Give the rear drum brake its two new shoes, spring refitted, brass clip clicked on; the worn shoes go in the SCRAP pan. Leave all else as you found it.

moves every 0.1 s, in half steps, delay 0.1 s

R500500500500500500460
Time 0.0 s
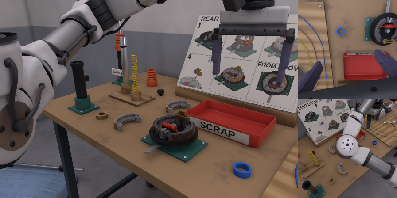C522 R546535364500600500415500553110e467503399

R498488502500502500460
R497470504500504500460
R479466519500506500500
R453478543500510500460e448494510
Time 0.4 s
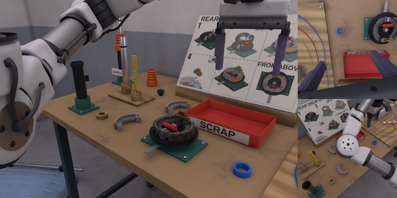C522 R545531365500600499416500555089e467501398

R432504564500512500460e411494515
R420532573500512500464e396510519
R416552576500512500500e387514513
R418560576500512500500e390520507
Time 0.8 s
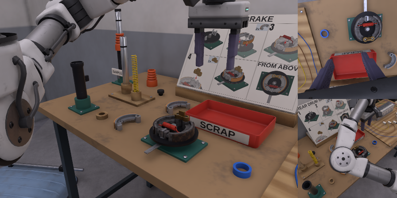C522 R530534378500600500421500562052e451501401

R430570564502512500500e410534507
R448582547502510500500
R472576526500508502500
R488556512
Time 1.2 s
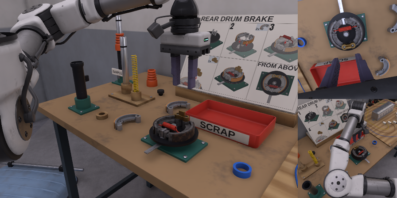C522 R517550390500600500426500568034e432509403

R497532504500502500500
R500514500
hold
hold
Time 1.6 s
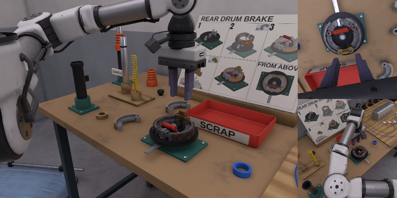C522 R516556391500600500428500569034e429513404

R500502500
R502514500
R504530499
R507542497
R507544497500502500500
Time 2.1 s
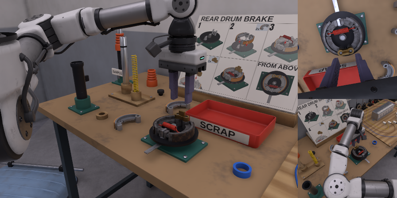C522 R517559391500600500427500569034e430515405

R504538499
R502530498
R500518500
R500506500
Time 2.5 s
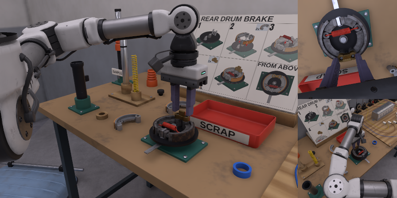C522 R518567390500600500428500569034e430519405

hold
hold
R500498500500500500466
hold
R500500500
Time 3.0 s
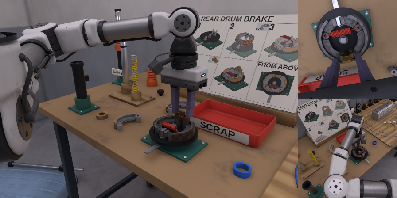C522 R518568390500600500428500569034e430519406

hold
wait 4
R500496500
R500492500
R500490500497500495500
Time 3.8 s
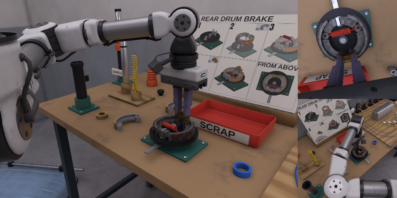C522 R518568390500600500428500569017e430519406

R500494500495500493500
R500498500498500498500
R500500500505500505500
R502500500
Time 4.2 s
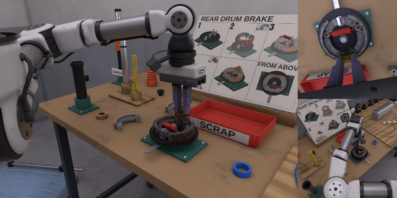C522 R518566390503600498428503569017e429520405

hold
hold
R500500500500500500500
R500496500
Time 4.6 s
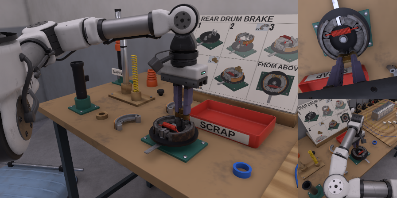C522 R518566390500600500428500569017e430518405

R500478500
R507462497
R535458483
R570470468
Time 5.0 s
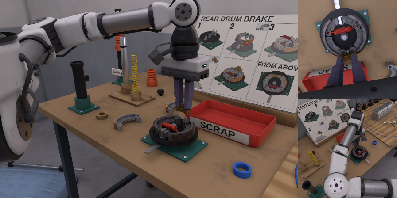C522 R519561390500600500428500569018e431516405

R595500458
R604534455
R578562465
R546578479
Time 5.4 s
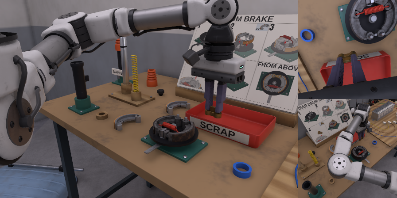C522 R538563381499600500428499570017e450514405

R520576491
R507564497
R500552500
R498542502
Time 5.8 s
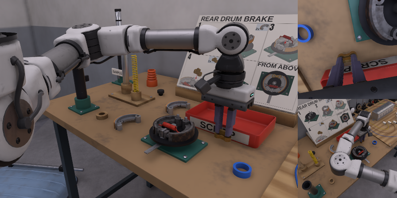C522 R542578379500600500428500569017e457521406

R500526500
hold
R500502500
hold
R500500500
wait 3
R500500500500500500527
hold
hold
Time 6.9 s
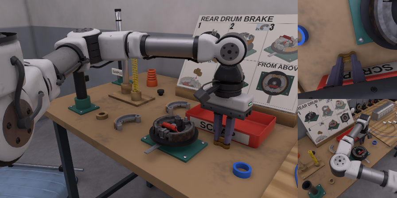C522 R542582380500600500428500569017e457523406

hold
hold
hold
hold
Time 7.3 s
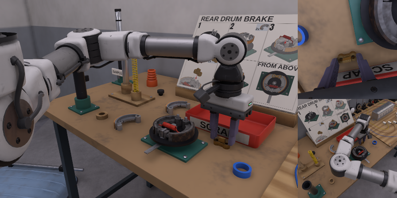C522 R542582380500600500428500569044e457523406

hold
R500482500
R500464500
R500446500
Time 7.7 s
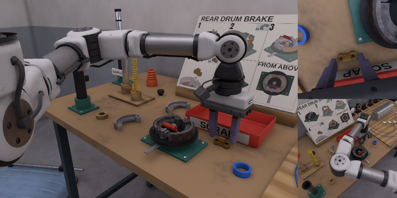C522 R542579380500600500428500569044e456523406

R500438500
R498430500
R490426500
R457428504
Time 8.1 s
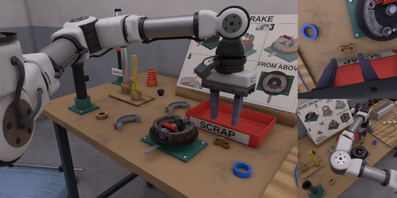C522 R542566379500600500428500569044e456516405

R420436504
R390456505
R380482504
R390516503
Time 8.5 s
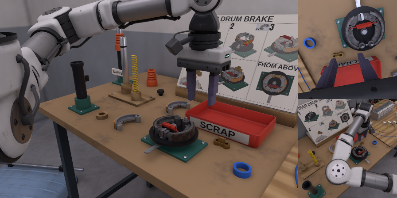C522 R524554380500600500428500569044e442511405

R415544503
R451552503
R480544501
R496526499
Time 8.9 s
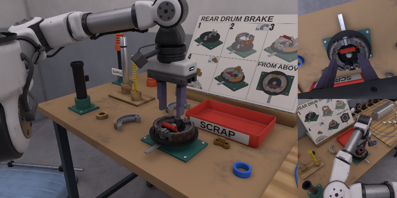C522 R509562381500600500428500569044e424516404

hold
hold
hold
R500514500
R500528502
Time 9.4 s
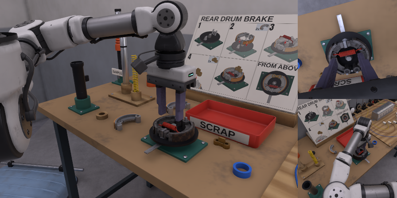C522 R509564381500600500428500569044e423518404

R500532502
R500528500
R500518498
hold
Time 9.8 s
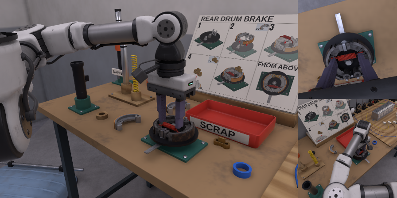C522 R509570381500600500428500569044e423520404

hold
hold
R500500500500500500478
hold
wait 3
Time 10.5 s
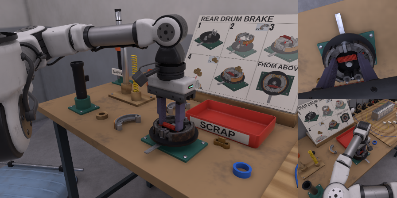C522 R509571381500600500428500569040e423521404

hold
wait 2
R500486500
R498472500
R493462493495500505500
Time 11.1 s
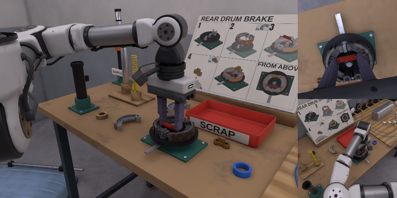C522 R509570381500600500428500569039e423520404

R482462483488500510500
R465478464476500523500e505474497
R449502448467500533500e509468495
R451532448467500533500e510496502
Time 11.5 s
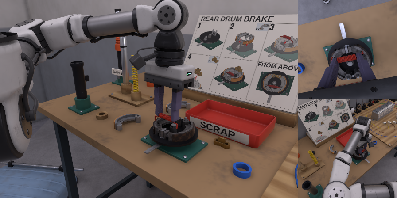C522 R505563377492599491428500569039e423516404

R462552460472498526500e507528507
R477558476483500516500e503536509
R491550491
R500538498
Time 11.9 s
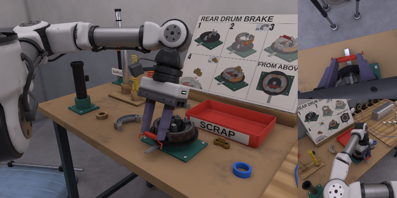C522 R497572369474592472428500569039e425519405

R500526500
R500514500
hold
hold
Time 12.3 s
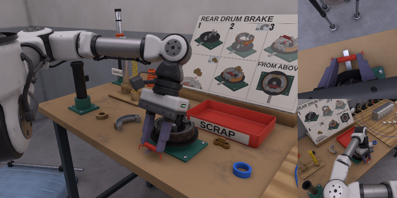C522 R497578368473592472428500569039e425522405

R500502500500500500510
R500502500500500500505
hold
hold
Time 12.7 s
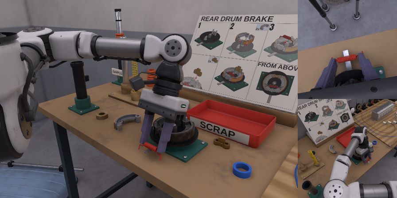C522 R497578368473592472428500569049e425522405

hold
hold
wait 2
R502480502
R502458502
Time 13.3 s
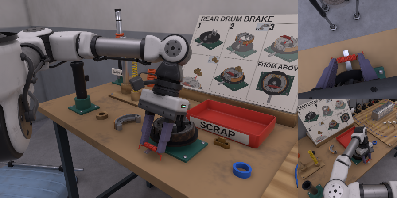C522 R497578368473592472428500569044e425522405

R502442500503498496500
R512436504509494491500
R546438519519490485500
R584450533526486478500e535448495
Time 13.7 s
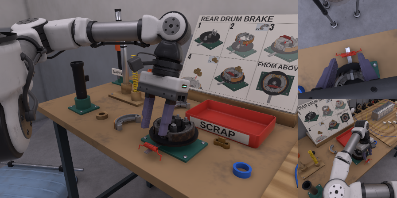C522 R499566369478595476426500567044e424516404

R599476537530484474500e547462499
R594502537530484474500e545474499
R561524525523488481500e526494502
R528534512516492488500e506504503
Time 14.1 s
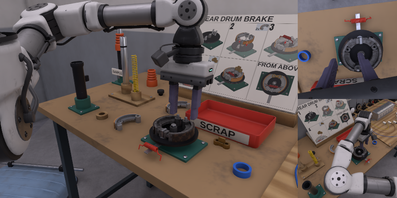C522 R518562377496600495419500559044e433508403

R508524503
hold
R498502500
hold
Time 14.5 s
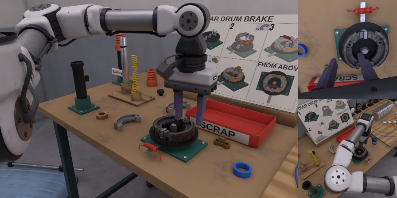C522 R520566377499600500418500557044e434509404

hold
hold
R500512500500500500490
R500524502
R500532502
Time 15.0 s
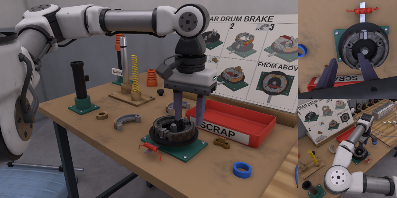C522 R519567377500600500418500557044e434509404

R500532500
R500528500
R500522500
R500514500
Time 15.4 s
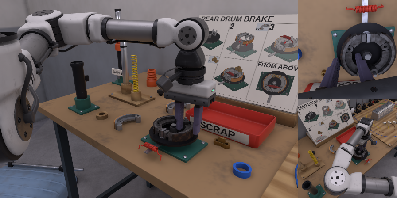C522 R519574378499600500418500557034e434512405

hold
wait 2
R500500500500500500466
hold
hold
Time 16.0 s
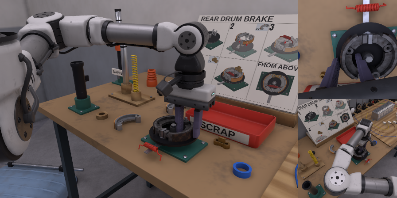C522 R519575378500600500418500557034e434513405

hold
hold
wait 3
R500482500
R500466500
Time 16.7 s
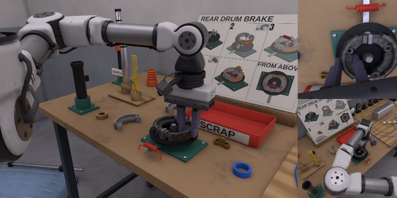C522 R519575378500600500418500557024e434513405

R500452500
R502444500
R515432506
R536430514
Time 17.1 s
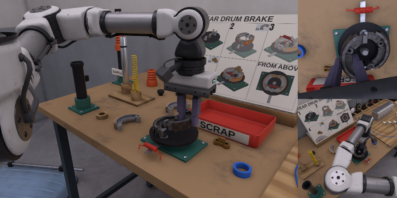C522 R520566378500600500418500557024e434509404

R569452527
R596482537
R611502543
R612510545
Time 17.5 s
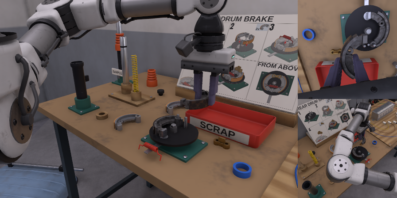C522 R533556383499600499418500557024e446505403

R611514543
R607522543502498498500
R586542533
R561560523
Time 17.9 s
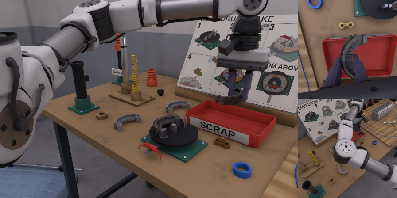C522 R556559392499600499417500557024e468508400

R532558515
R511544506
R502524502
hold
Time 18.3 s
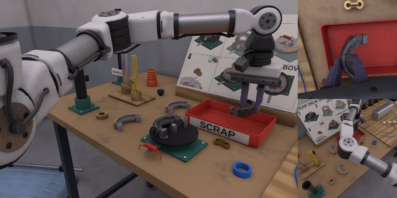C522 R565569395500600500417500556024e475514399

hold
hold
R500516498
R500532498
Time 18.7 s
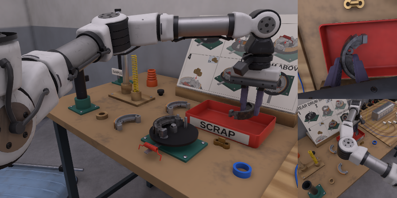C522 R564570395500600500417500556024e475515400

R500548500
R498550500
R498544500
R500528500
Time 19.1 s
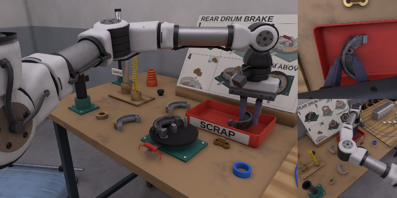C522 R564579395500600500417500556024e475519400

R500514500
hold
R500500500
hold
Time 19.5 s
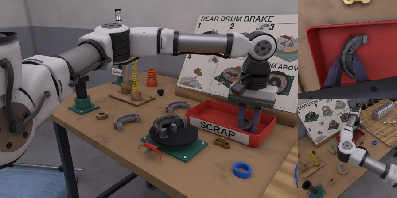C522 R564583395500600500417500556024e475521401

R500500500500500500513
hold
hold
hold
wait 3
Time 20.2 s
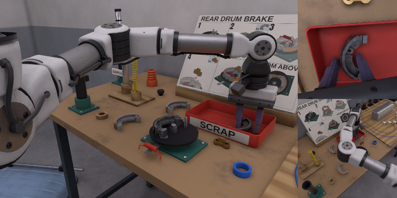C522 R564583395500600500417500556037e475521401

hold
R500482500
R500462500
R500444500
R498436502
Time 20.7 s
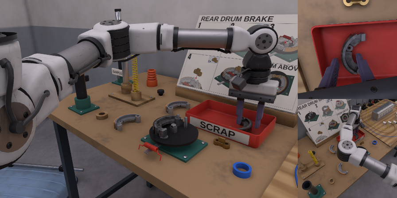C522 R564578395500600500417500556037e475519400

R488424512500504500500
R471420528500508500500
R444442552500512500500
R420470575500512500500
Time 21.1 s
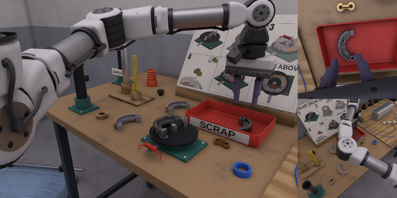C522 R560562399500600500420500559037e472512400

R406488585500510502500
R404494586500510502500
R406498585500512500500
R406498587500512500500
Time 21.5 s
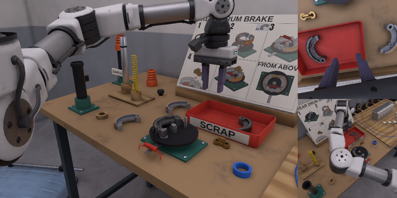C522 R541560417500600500425500566037e455510404

R404498586500510502500
R406504583500510502500
R423530569500510500500
R444554552500510500500
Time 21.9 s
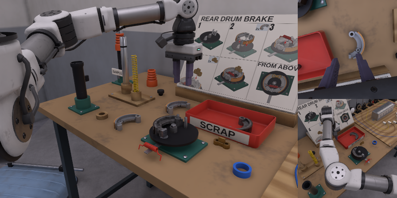C522 R521560434500600500430500572037e439512405

R469558528500508502500
R488544510
R500524500502502500500
hold
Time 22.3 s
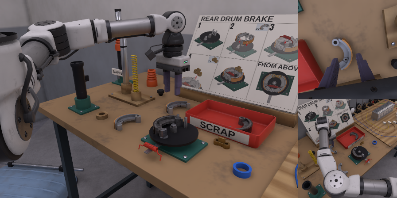C522 R516571440500600499434500575037e433518406

hold
hold
R502518500
R502536502500502500500
R502546502
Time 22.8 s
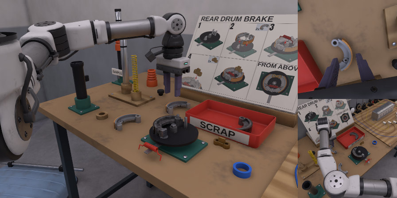C522 R516572440500600500434500575037e433519406

R500544500
R500540500
R500532500
R500518500
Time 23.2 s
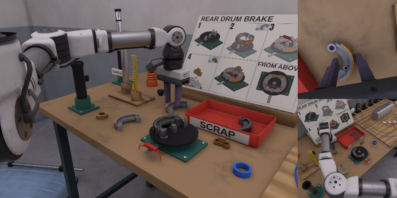C522 R516582440500600500435500576037e433524406

hold
hold
R500500500500500500464
hold
hold
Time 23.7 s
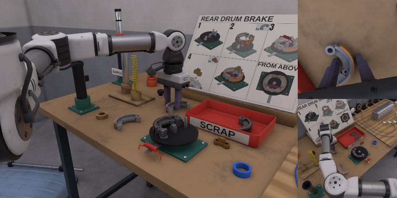C522 R516584440500600500435500576037e433525407

hold
hold
hold
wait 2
R500480500
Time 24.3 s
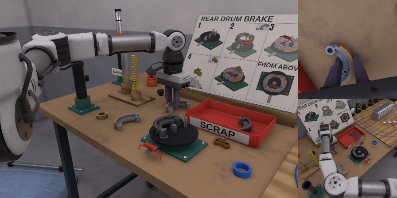C522 R516584440500600500435500576024e433525407

R500460500500496500500
R500448500500472500500
R501446496500448500500
R502450490500438500500
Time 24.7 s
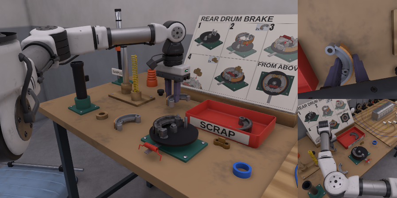C522 R516576440500600500425500566024e433521406

R501456482500436500500
R500466472498436498500
R502472462498434498500
R503478454500434500500
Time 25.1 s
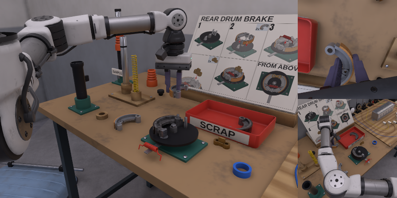C522 R516567435500600500403500525024e432515405

R504482448500436500500
R504486446500436500500e491468491
R504486444500434500500
R504486444498434500500
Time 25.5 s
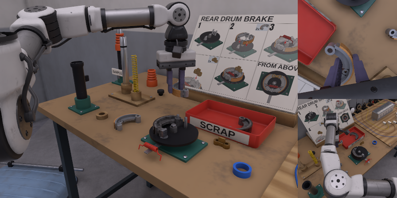C522 R517564424500600500402500478024e430509403

R504486444498434498500
R502486446500434498500
R503486444500436500500e496494497
R504484444498436500500e498500500
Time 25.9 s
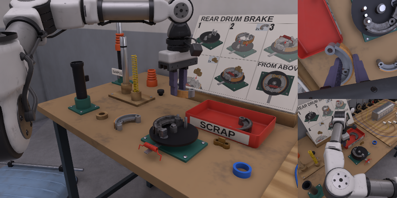C522 R518561412500600501424501435024e429503401

R504486446498434500500e501492496
R504486446500434500500e504496499
R504486444500434500500e502498500
R504486444500434500500e504502503
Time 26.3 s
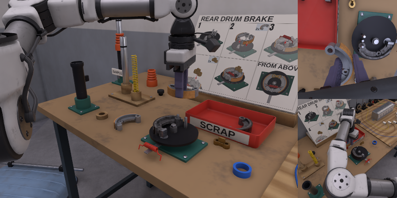C522 R518558400500600500462500407024e429502401

R504486444500436498500e506500501
R503486444498436498500e506496499
R502486446498434500500e510500502
R504490448500434500500e514496500
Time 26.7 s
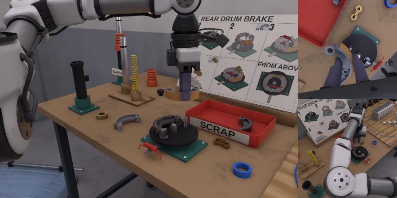C522 R519555389500600500509500400024e430502401

R503498454500434500500e512490498
R502508462498434500500e512506504
R503520470498436500500e509510505
R503534482500436500500e506500501
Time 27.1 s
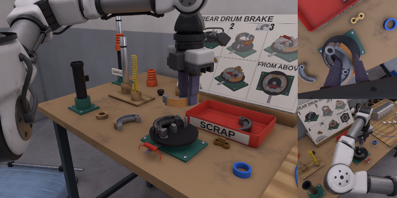C522 R519556379500600500554500416024e432501401

R501542492500438500500
R499542496500454500500
R500536500500472500500
R500520500
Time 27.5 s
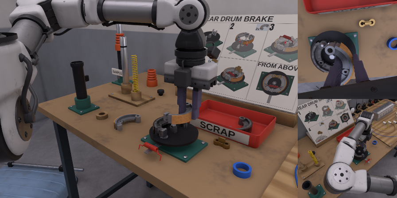C522 R520564378499600500582500442024e433501401

hold
R500500500500500498500
R500500500
hold
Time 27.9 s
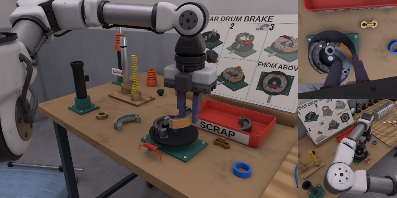C522 R520566378500600500583500445024e433502401

hold
R500504500
R500508500
R502512500500498502500
R502512500
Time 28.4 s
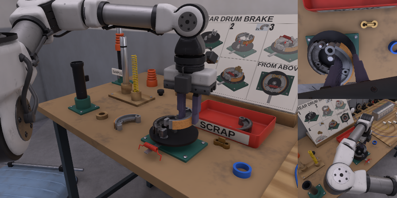C522 R520567378500600500583500445024e433502402

R500512500500500500500
R500510498
R500510500
R500512500
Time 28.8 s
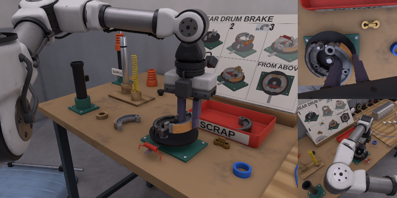C522 R520569378500600500584500445024e434503402

R500512500
R500512500
R500510500500502500500
R498510500500504500500
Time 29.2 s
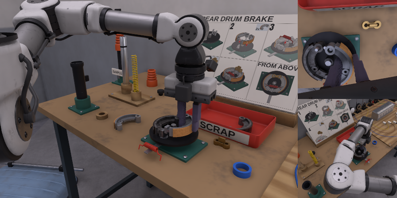C522 R520572378500600500584500445024e434504402

R498512500
R500512500
R500512500
R500508500
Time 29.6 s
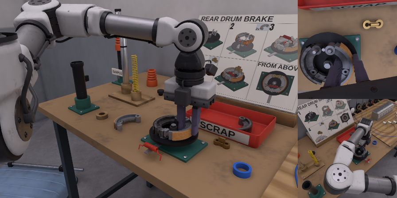C522 R520574378500600500583500444024e434505403

R500504500
hold
hold
R500502500500502500510
hold
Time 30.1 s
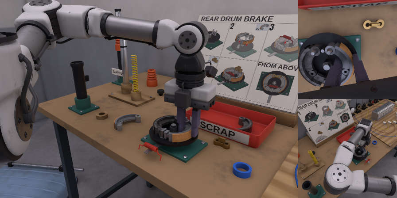C522 R520575378500600500583500444024e434506403

hold
hold
hold
hold
R500482500
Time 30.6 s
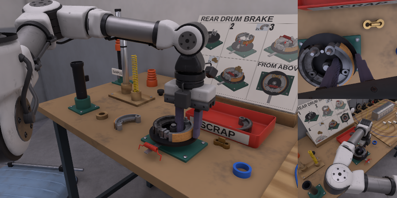C522 R520575378500600500582500443034e434506403

R500464500
R498446502500504500500
R491440509500510500500
R467446533500520500500
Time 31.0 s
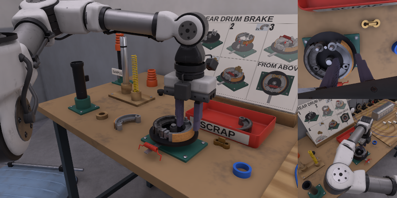C522 R519569378500600500582500442034e433503402

R441462556500528500500
R432490562500532500500e420530492
R441514556500530500500
R464530535500522502500
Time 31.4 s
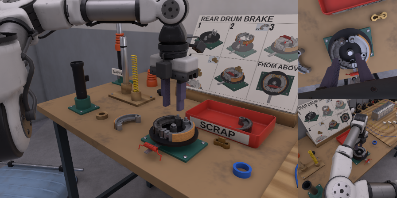C522 R509561387500600500570500428034e420504400

R486532514502512502500
R498520502502506500500
hold
R500500500
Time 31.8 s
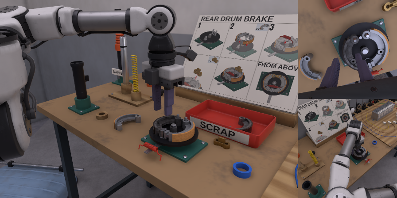C522 R505566392500600500561500421034e415509400

hold
R500502500
R500512500
R500522500
R500528500
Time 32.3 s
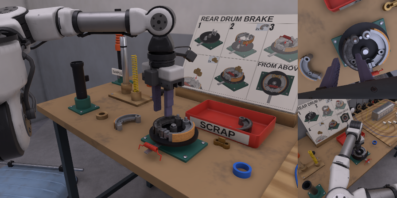C522 R505567392500600500561500421034e415510400

R500530500
R500528500
R500524500
R500514500
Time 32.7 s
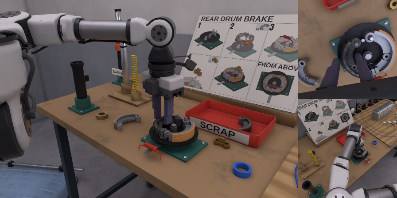C522 R505573392500600500561500421034e415512401

hold
R500500500
hold
R500500500500500500467
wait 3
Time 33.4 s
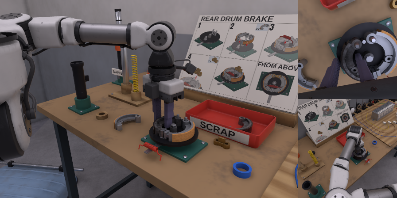C522 R505575392500600500561500421034e415513401

hold
hold
hold
hold
R500480500
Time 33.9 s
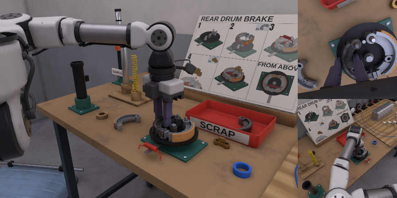C522 R505575392500600500561500421024e415513401

R500460500
R500444500
R506436503
R530430519
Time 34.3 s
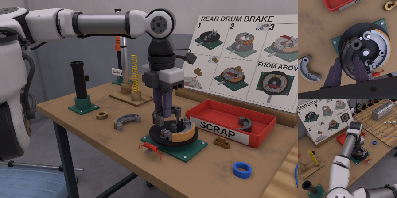C522 R505566392500600500561500421024e415510400

R557434535
R586462549
R604494562
R613514568
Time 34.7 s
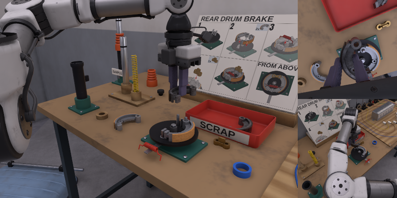C522 R518556400500600500561500421024e426504401

R611522566
R595542555502498498500
R572560543
R540562526
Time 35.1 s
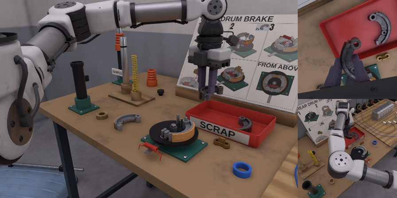C522 R540562412500600500562500421024e449508404

R517550511
R504528503
hold
hold
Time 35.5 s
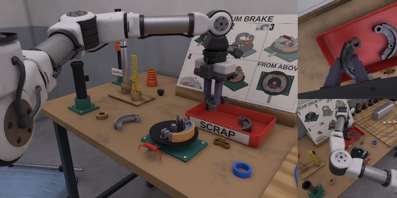C522 R544570415501600500562500421024e454513405

hold
R498516500e499516504
R498532498
R500548498500498500500
R500550500
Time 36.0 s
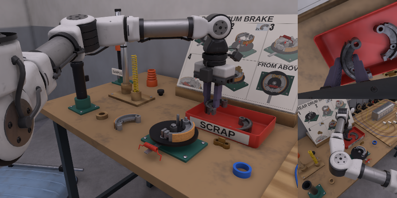C522 R543574415501600500562500421024e454516405

R500542498
R500528500
R500514500
hold
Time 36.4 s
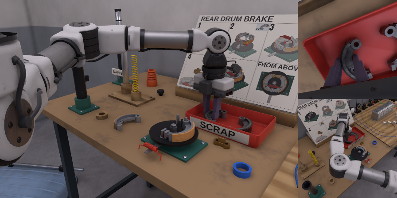C522 R543582415501600501562500422024e454520406

hold
hold
R500500500500500500513
hold
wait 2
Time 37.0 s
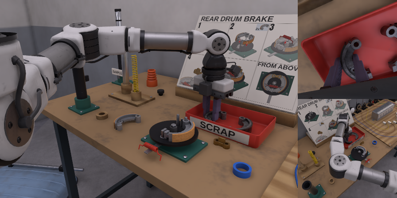C522 R543583414501600500562500422029e454520406

hold
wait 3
R500482500
R500462500
R500444500
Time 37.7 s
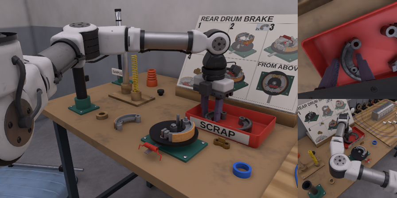C522 R543582414501600500562500422037e454519406

R498436502
R482424501500502500500
R457420502500504500500
R419440502500506500500
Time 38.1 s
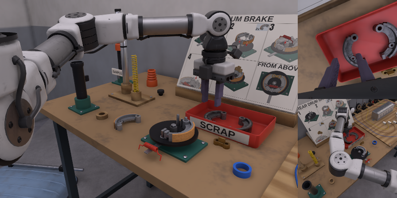C522 R542568415501600501562500421037e452513405

R388470503500506500500
R372490503
R370496502498504502500
R370498502498506502500
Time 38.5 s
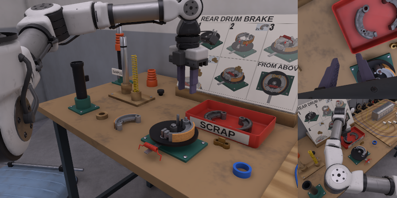C522 R521560415501600501559500419037e432508403

R368498502
R368498502500504502500e383516458
R372506503500504502500e392522453
R394532502498506502500e410526456
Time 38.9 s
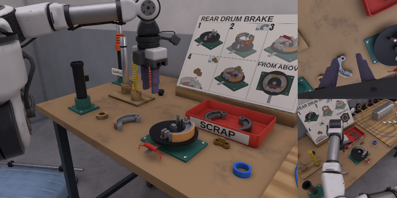C522 R494559416501600501556500417037e406509396

R421554502e432534465
R455558501500504502500
R482546501
R498526500
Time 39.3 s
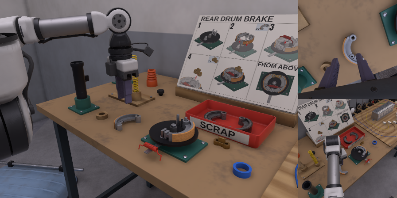C522 R476568416500600500554500416037e391516389

hold
R500500500
hold
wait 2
R500518500
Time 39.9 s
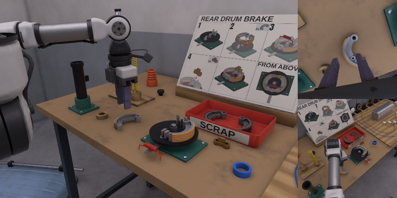C522 R476571416500600500553500415037e391517389

R500538500
R500546500
R502544500
R500540500
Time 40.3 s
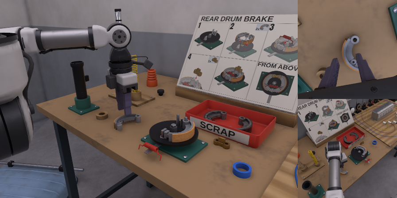C522 R476577416500600500553500415037e390520390

R500532500
R500518500
hold
hold
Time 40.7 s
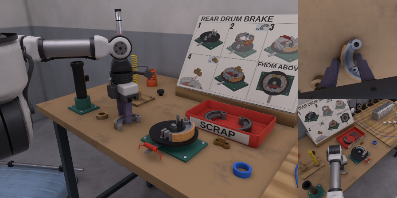C522 R476584416500600500553500415037e390523390

hold
R500500500500500500464
hold
hold
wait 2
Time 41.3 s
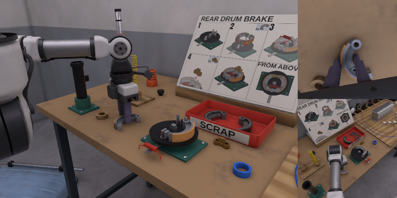C522 R476584416500600500553500415024e390523390

hold
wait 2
R500480500
R502458498
R511426492
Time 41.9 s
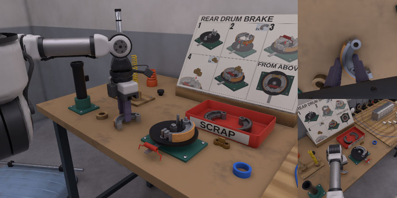C522 R476581416500600500553500415024e390522390

R528408478498496500500
R553412456
R576430437500496500500
R590444425500496500500
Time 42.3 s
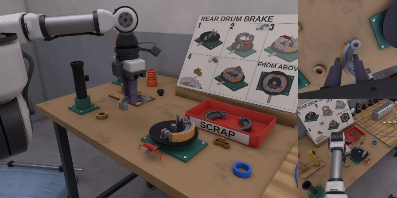C522 R484564409500600500555500416024e395513391

R591454423500496498500
R579490433500496498500
R563528447498494500500
R537546469498496500500
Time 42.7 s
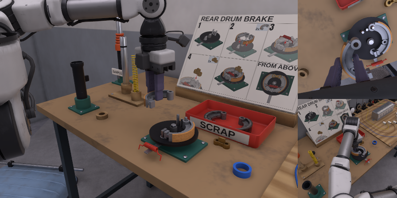C522 R501559395500600501558501418024e410504396

R514542488
R500524498
hold
R500502502
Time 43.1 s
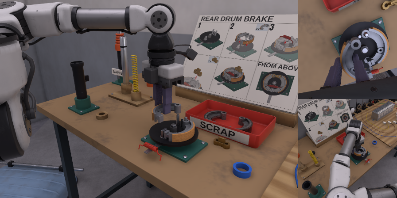C522 R505566392500600500559500419024e415507399

R500500502
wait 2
R500502500
R500506500
R500510500
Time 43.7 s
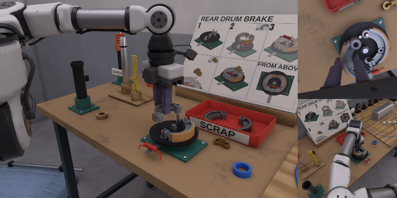C522 R505566392500600500559500419024e415507399

R502512498
R502512498
R500512500
R500512500
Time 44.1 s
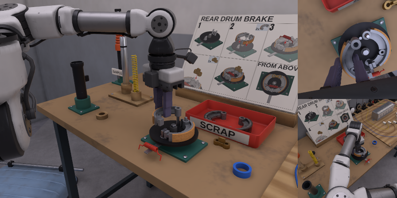C522 R505568392500600500559500419024e415508399

R500512500
R500510500e499512504
R500510500
R500512500500498500500
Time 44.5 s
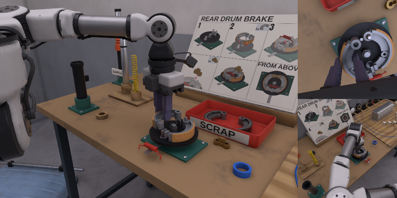C522 R505571392500600500559500419024e415509400

R500512498500496500500
R500510498
R500510500500498500500
R500512500
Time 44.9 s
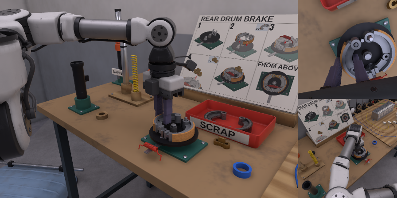C522 R505573392500600500560500420024e416511400

R498512500
hold
hold
hold
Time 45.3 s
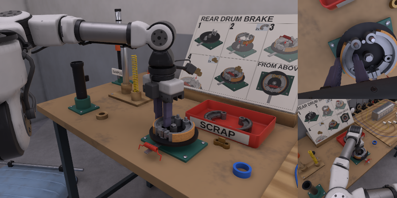C522 R505575392500600500561500420024e416511401

R500502500500500500518
hold
hold
hold
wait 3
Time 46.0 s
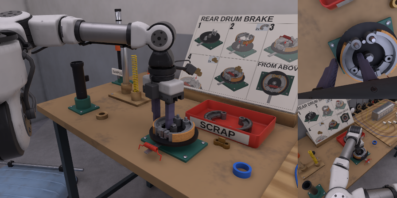C522 R505575392500600500561500421042e416512401

hold
R500480500
R500460500
R497442493495496505500
R491436480490492513500
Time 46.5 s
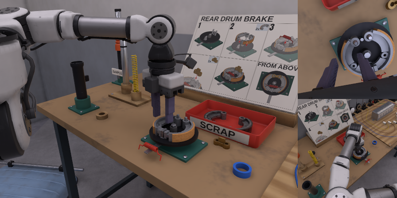C522 R505570392500600500561500421042e415510400

R478450442483490522500
R466474404475486529500
R463504395473484530500
R467528410473486528500
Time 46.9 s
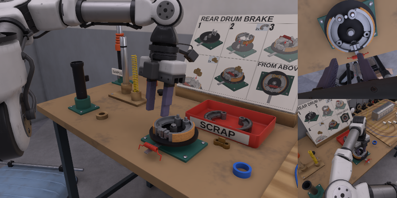C522 R499561377484598485568500426042e419503399

R480538444479490519500
R491538476488494510500
R497524493495496505500
hold
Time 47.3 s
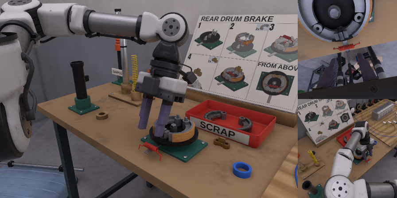C522 R496568368474593473572500431042e423505401

hold
hold
R500512500498502500504
R500524498
R498532498
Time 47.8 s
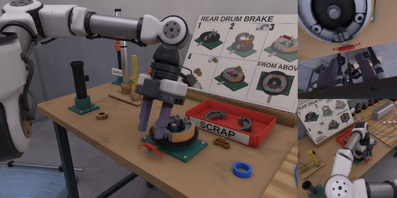C522 R496569367474592472572500431042e424506401

R498532498500500502500
R500530500
R500524500
hold
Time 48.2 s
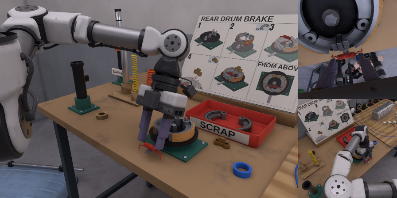C522 R496576367472592471572500431046e425509402

R500504500
R500500500
hold
R500500500500500500476
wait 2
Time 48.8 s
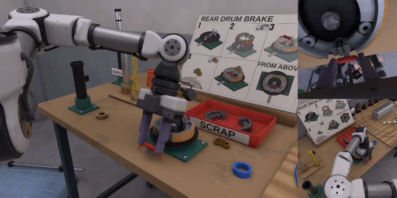C522 R495578367473592472572500431046e425510403

hold
hold
hold
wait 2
R500486500503500496500
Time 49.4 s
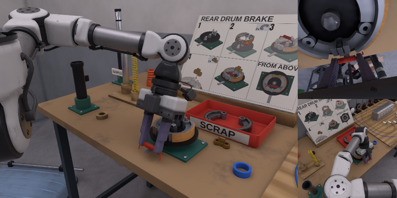C522 R495578367473592472572500431039e425510403

R502472502507500491500
R505458505521500481500
R511450510531500470500
R521444521535500467500e455476479
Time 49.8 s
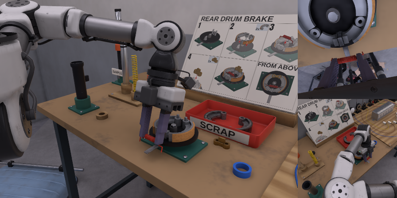C522 R496571368482597481572500431039e422506401

R531448535531500468500e471512493
R545470549519500481500e503522509
R550494554507498493500e528514514
R538512540e530510513
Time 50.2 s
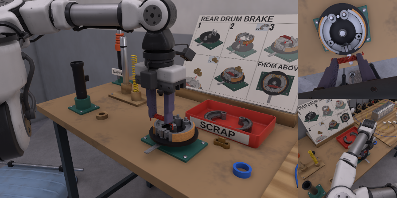C522 R504563376500600499572499431039e416505399

R519520521
R505516507
hold
R500502500
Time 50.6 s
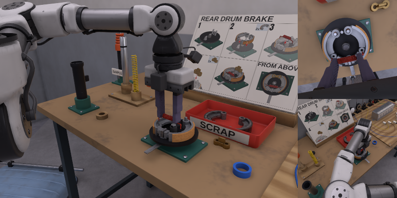C522 R508566380500600500573500431039e420507401

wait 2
R500504498
R500510498
R500512498
R500512500
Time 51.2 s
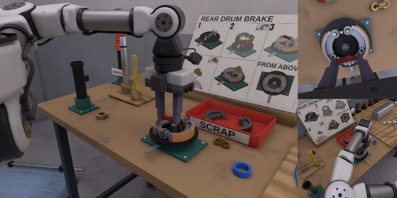C522 R508567380500600500573500431039e420507401

R500510500
R500512500
R500512500
R500512500
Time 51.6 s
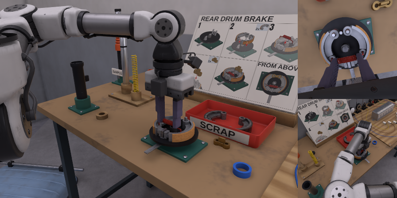C522 R508569380500600500573500431039e420508401

R500508500
R500504500
hold
hold
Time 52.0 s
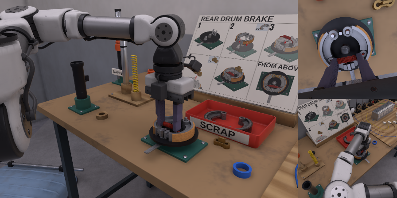C522 R508571380500600500573500431039e421509401

R500500500500500500510
R500500500500500500503
hold
hold
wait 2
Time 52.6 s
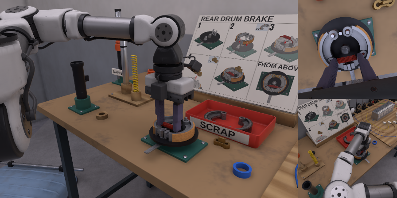C522 R508571380500600500573500431042e421509401

hold
R500482500
R504460501
R522438499
R549430497
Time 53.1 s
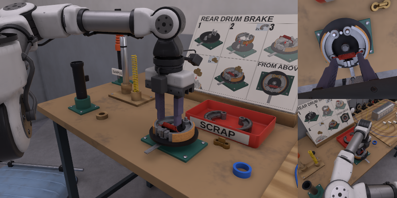C522 R508566380500600500573500431042e421507401

R583450497
R610478497
R620506496
R614526495500502500500
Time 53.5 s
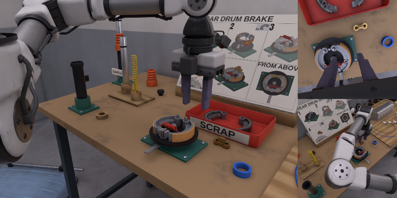C522 R527557379500600499573500431042e437501402

R579552498
R541570498
R512564500
R502546500
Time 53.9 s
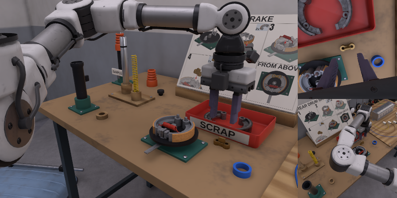C522 R541568379499600499572500431042e455505402

R500524500
hold
hold
R500500500
R500502500500500500490
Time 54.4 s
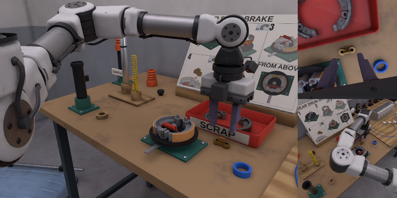C522 R541572379500600500572500431042e455508403

R500514500e501514504
R498526500
R498536500
R498536500
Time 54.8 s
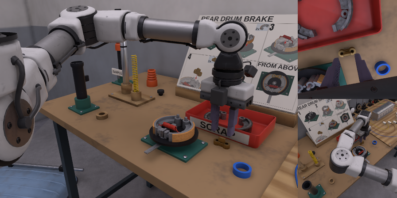C522 R541576379500600500572500431032e455510404

R500532500
R500524500
R500514500
hold
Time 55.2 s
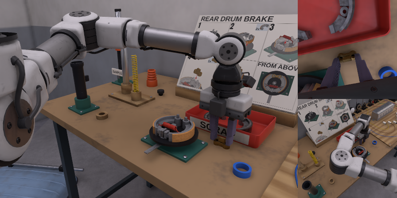C522 R541582378500600499572500431032e456513404

hold
hold
R500500500500500500468
hold
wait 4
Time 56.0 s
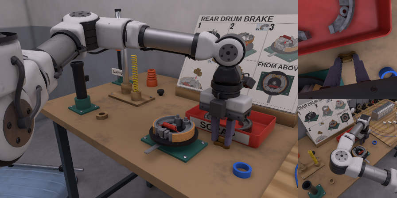C522 R541582379500600499572500431018e456513404

hold
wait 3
R500482500
R500462500
R500434502
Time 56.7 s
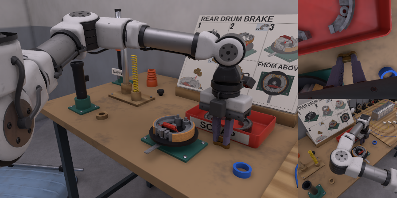C522 R541581378500600499572500431017e456513404

R498416502
R478406509
R457412518
R426438533
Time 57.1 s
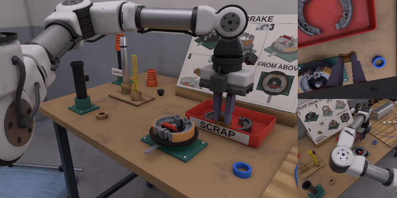C522 R540565379500600500572500431017e453505402

R405470540
R407506540
R426530533e423526500
R457540520
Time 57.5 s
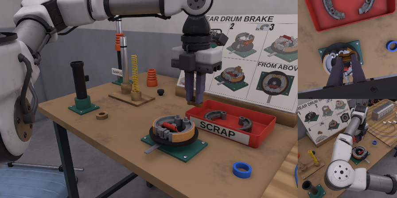C522 R522557387500600500572499431017e434502402

R483534507
R496520499
R500508500
hold
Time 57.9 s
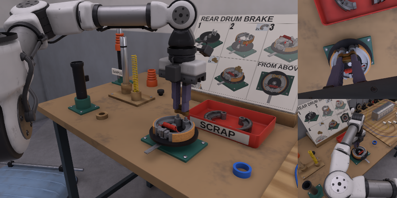C522 R516564389500600499572500431017e428506402

hold
hold
R502502500
R502506502
R502508502
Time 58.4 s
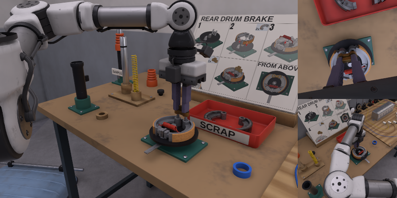C522 R517564389500600499572500431017e428507402

R500508500
R500510498
R500510500
R500510500
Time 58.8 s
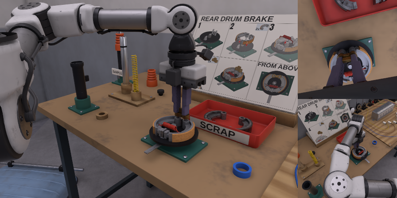C522 R517566389500600499572500431017e428507403

R500510500
R500510500
R500512500
R500516502500498500500
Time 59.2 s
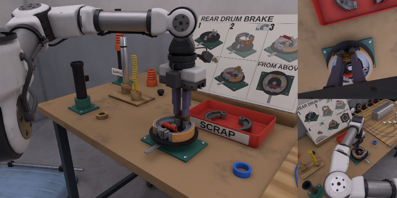C522 R517568389500600500572500431017e428508403

R500520502
hold
hold
R500514502
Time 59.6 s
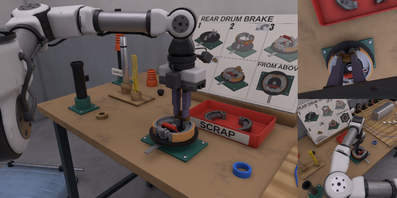C522 R517568389500600500573500431017e428508403

R500508502
R500504502
R500500502
R500498502
R500496502
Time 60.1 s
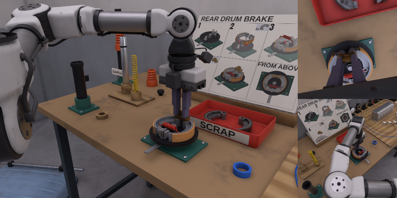C522 R517568389500600500573500431017e428508403

hold
hold
R500500500
hold
hold
hold
R500500500500500500517
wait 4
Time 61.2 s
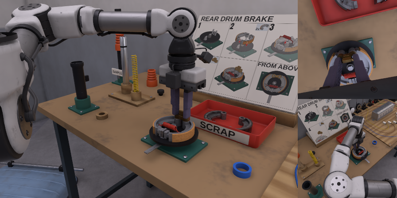C522 R517568389500600500573500431032e428508403

hold
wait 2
R500480502
R500456502
R496428499
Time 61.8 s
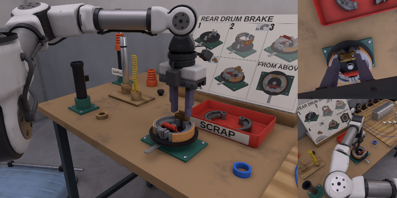C522 R517565390500600500573500431034e428507403

R495408495
R491400493
R489406490
R491428491
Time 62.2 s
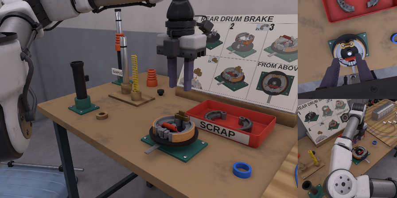C522 R515546388500600500573500431034e427499399

R493452493
R497478495
hold
hold
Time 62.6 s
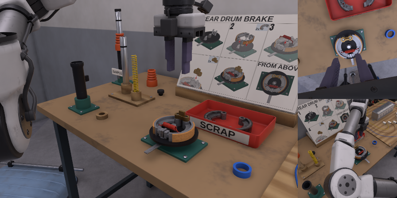C522 R514537387500600500572500431034e426494397

hold
hold
hold
hold
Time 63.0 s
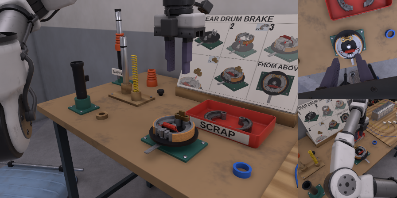C522 R514538387500600500573500431034e426494397

hold
hold
hold
hold
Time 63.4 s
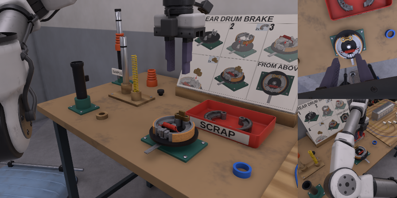C522 R514538387500600500573500431034e426494397

done
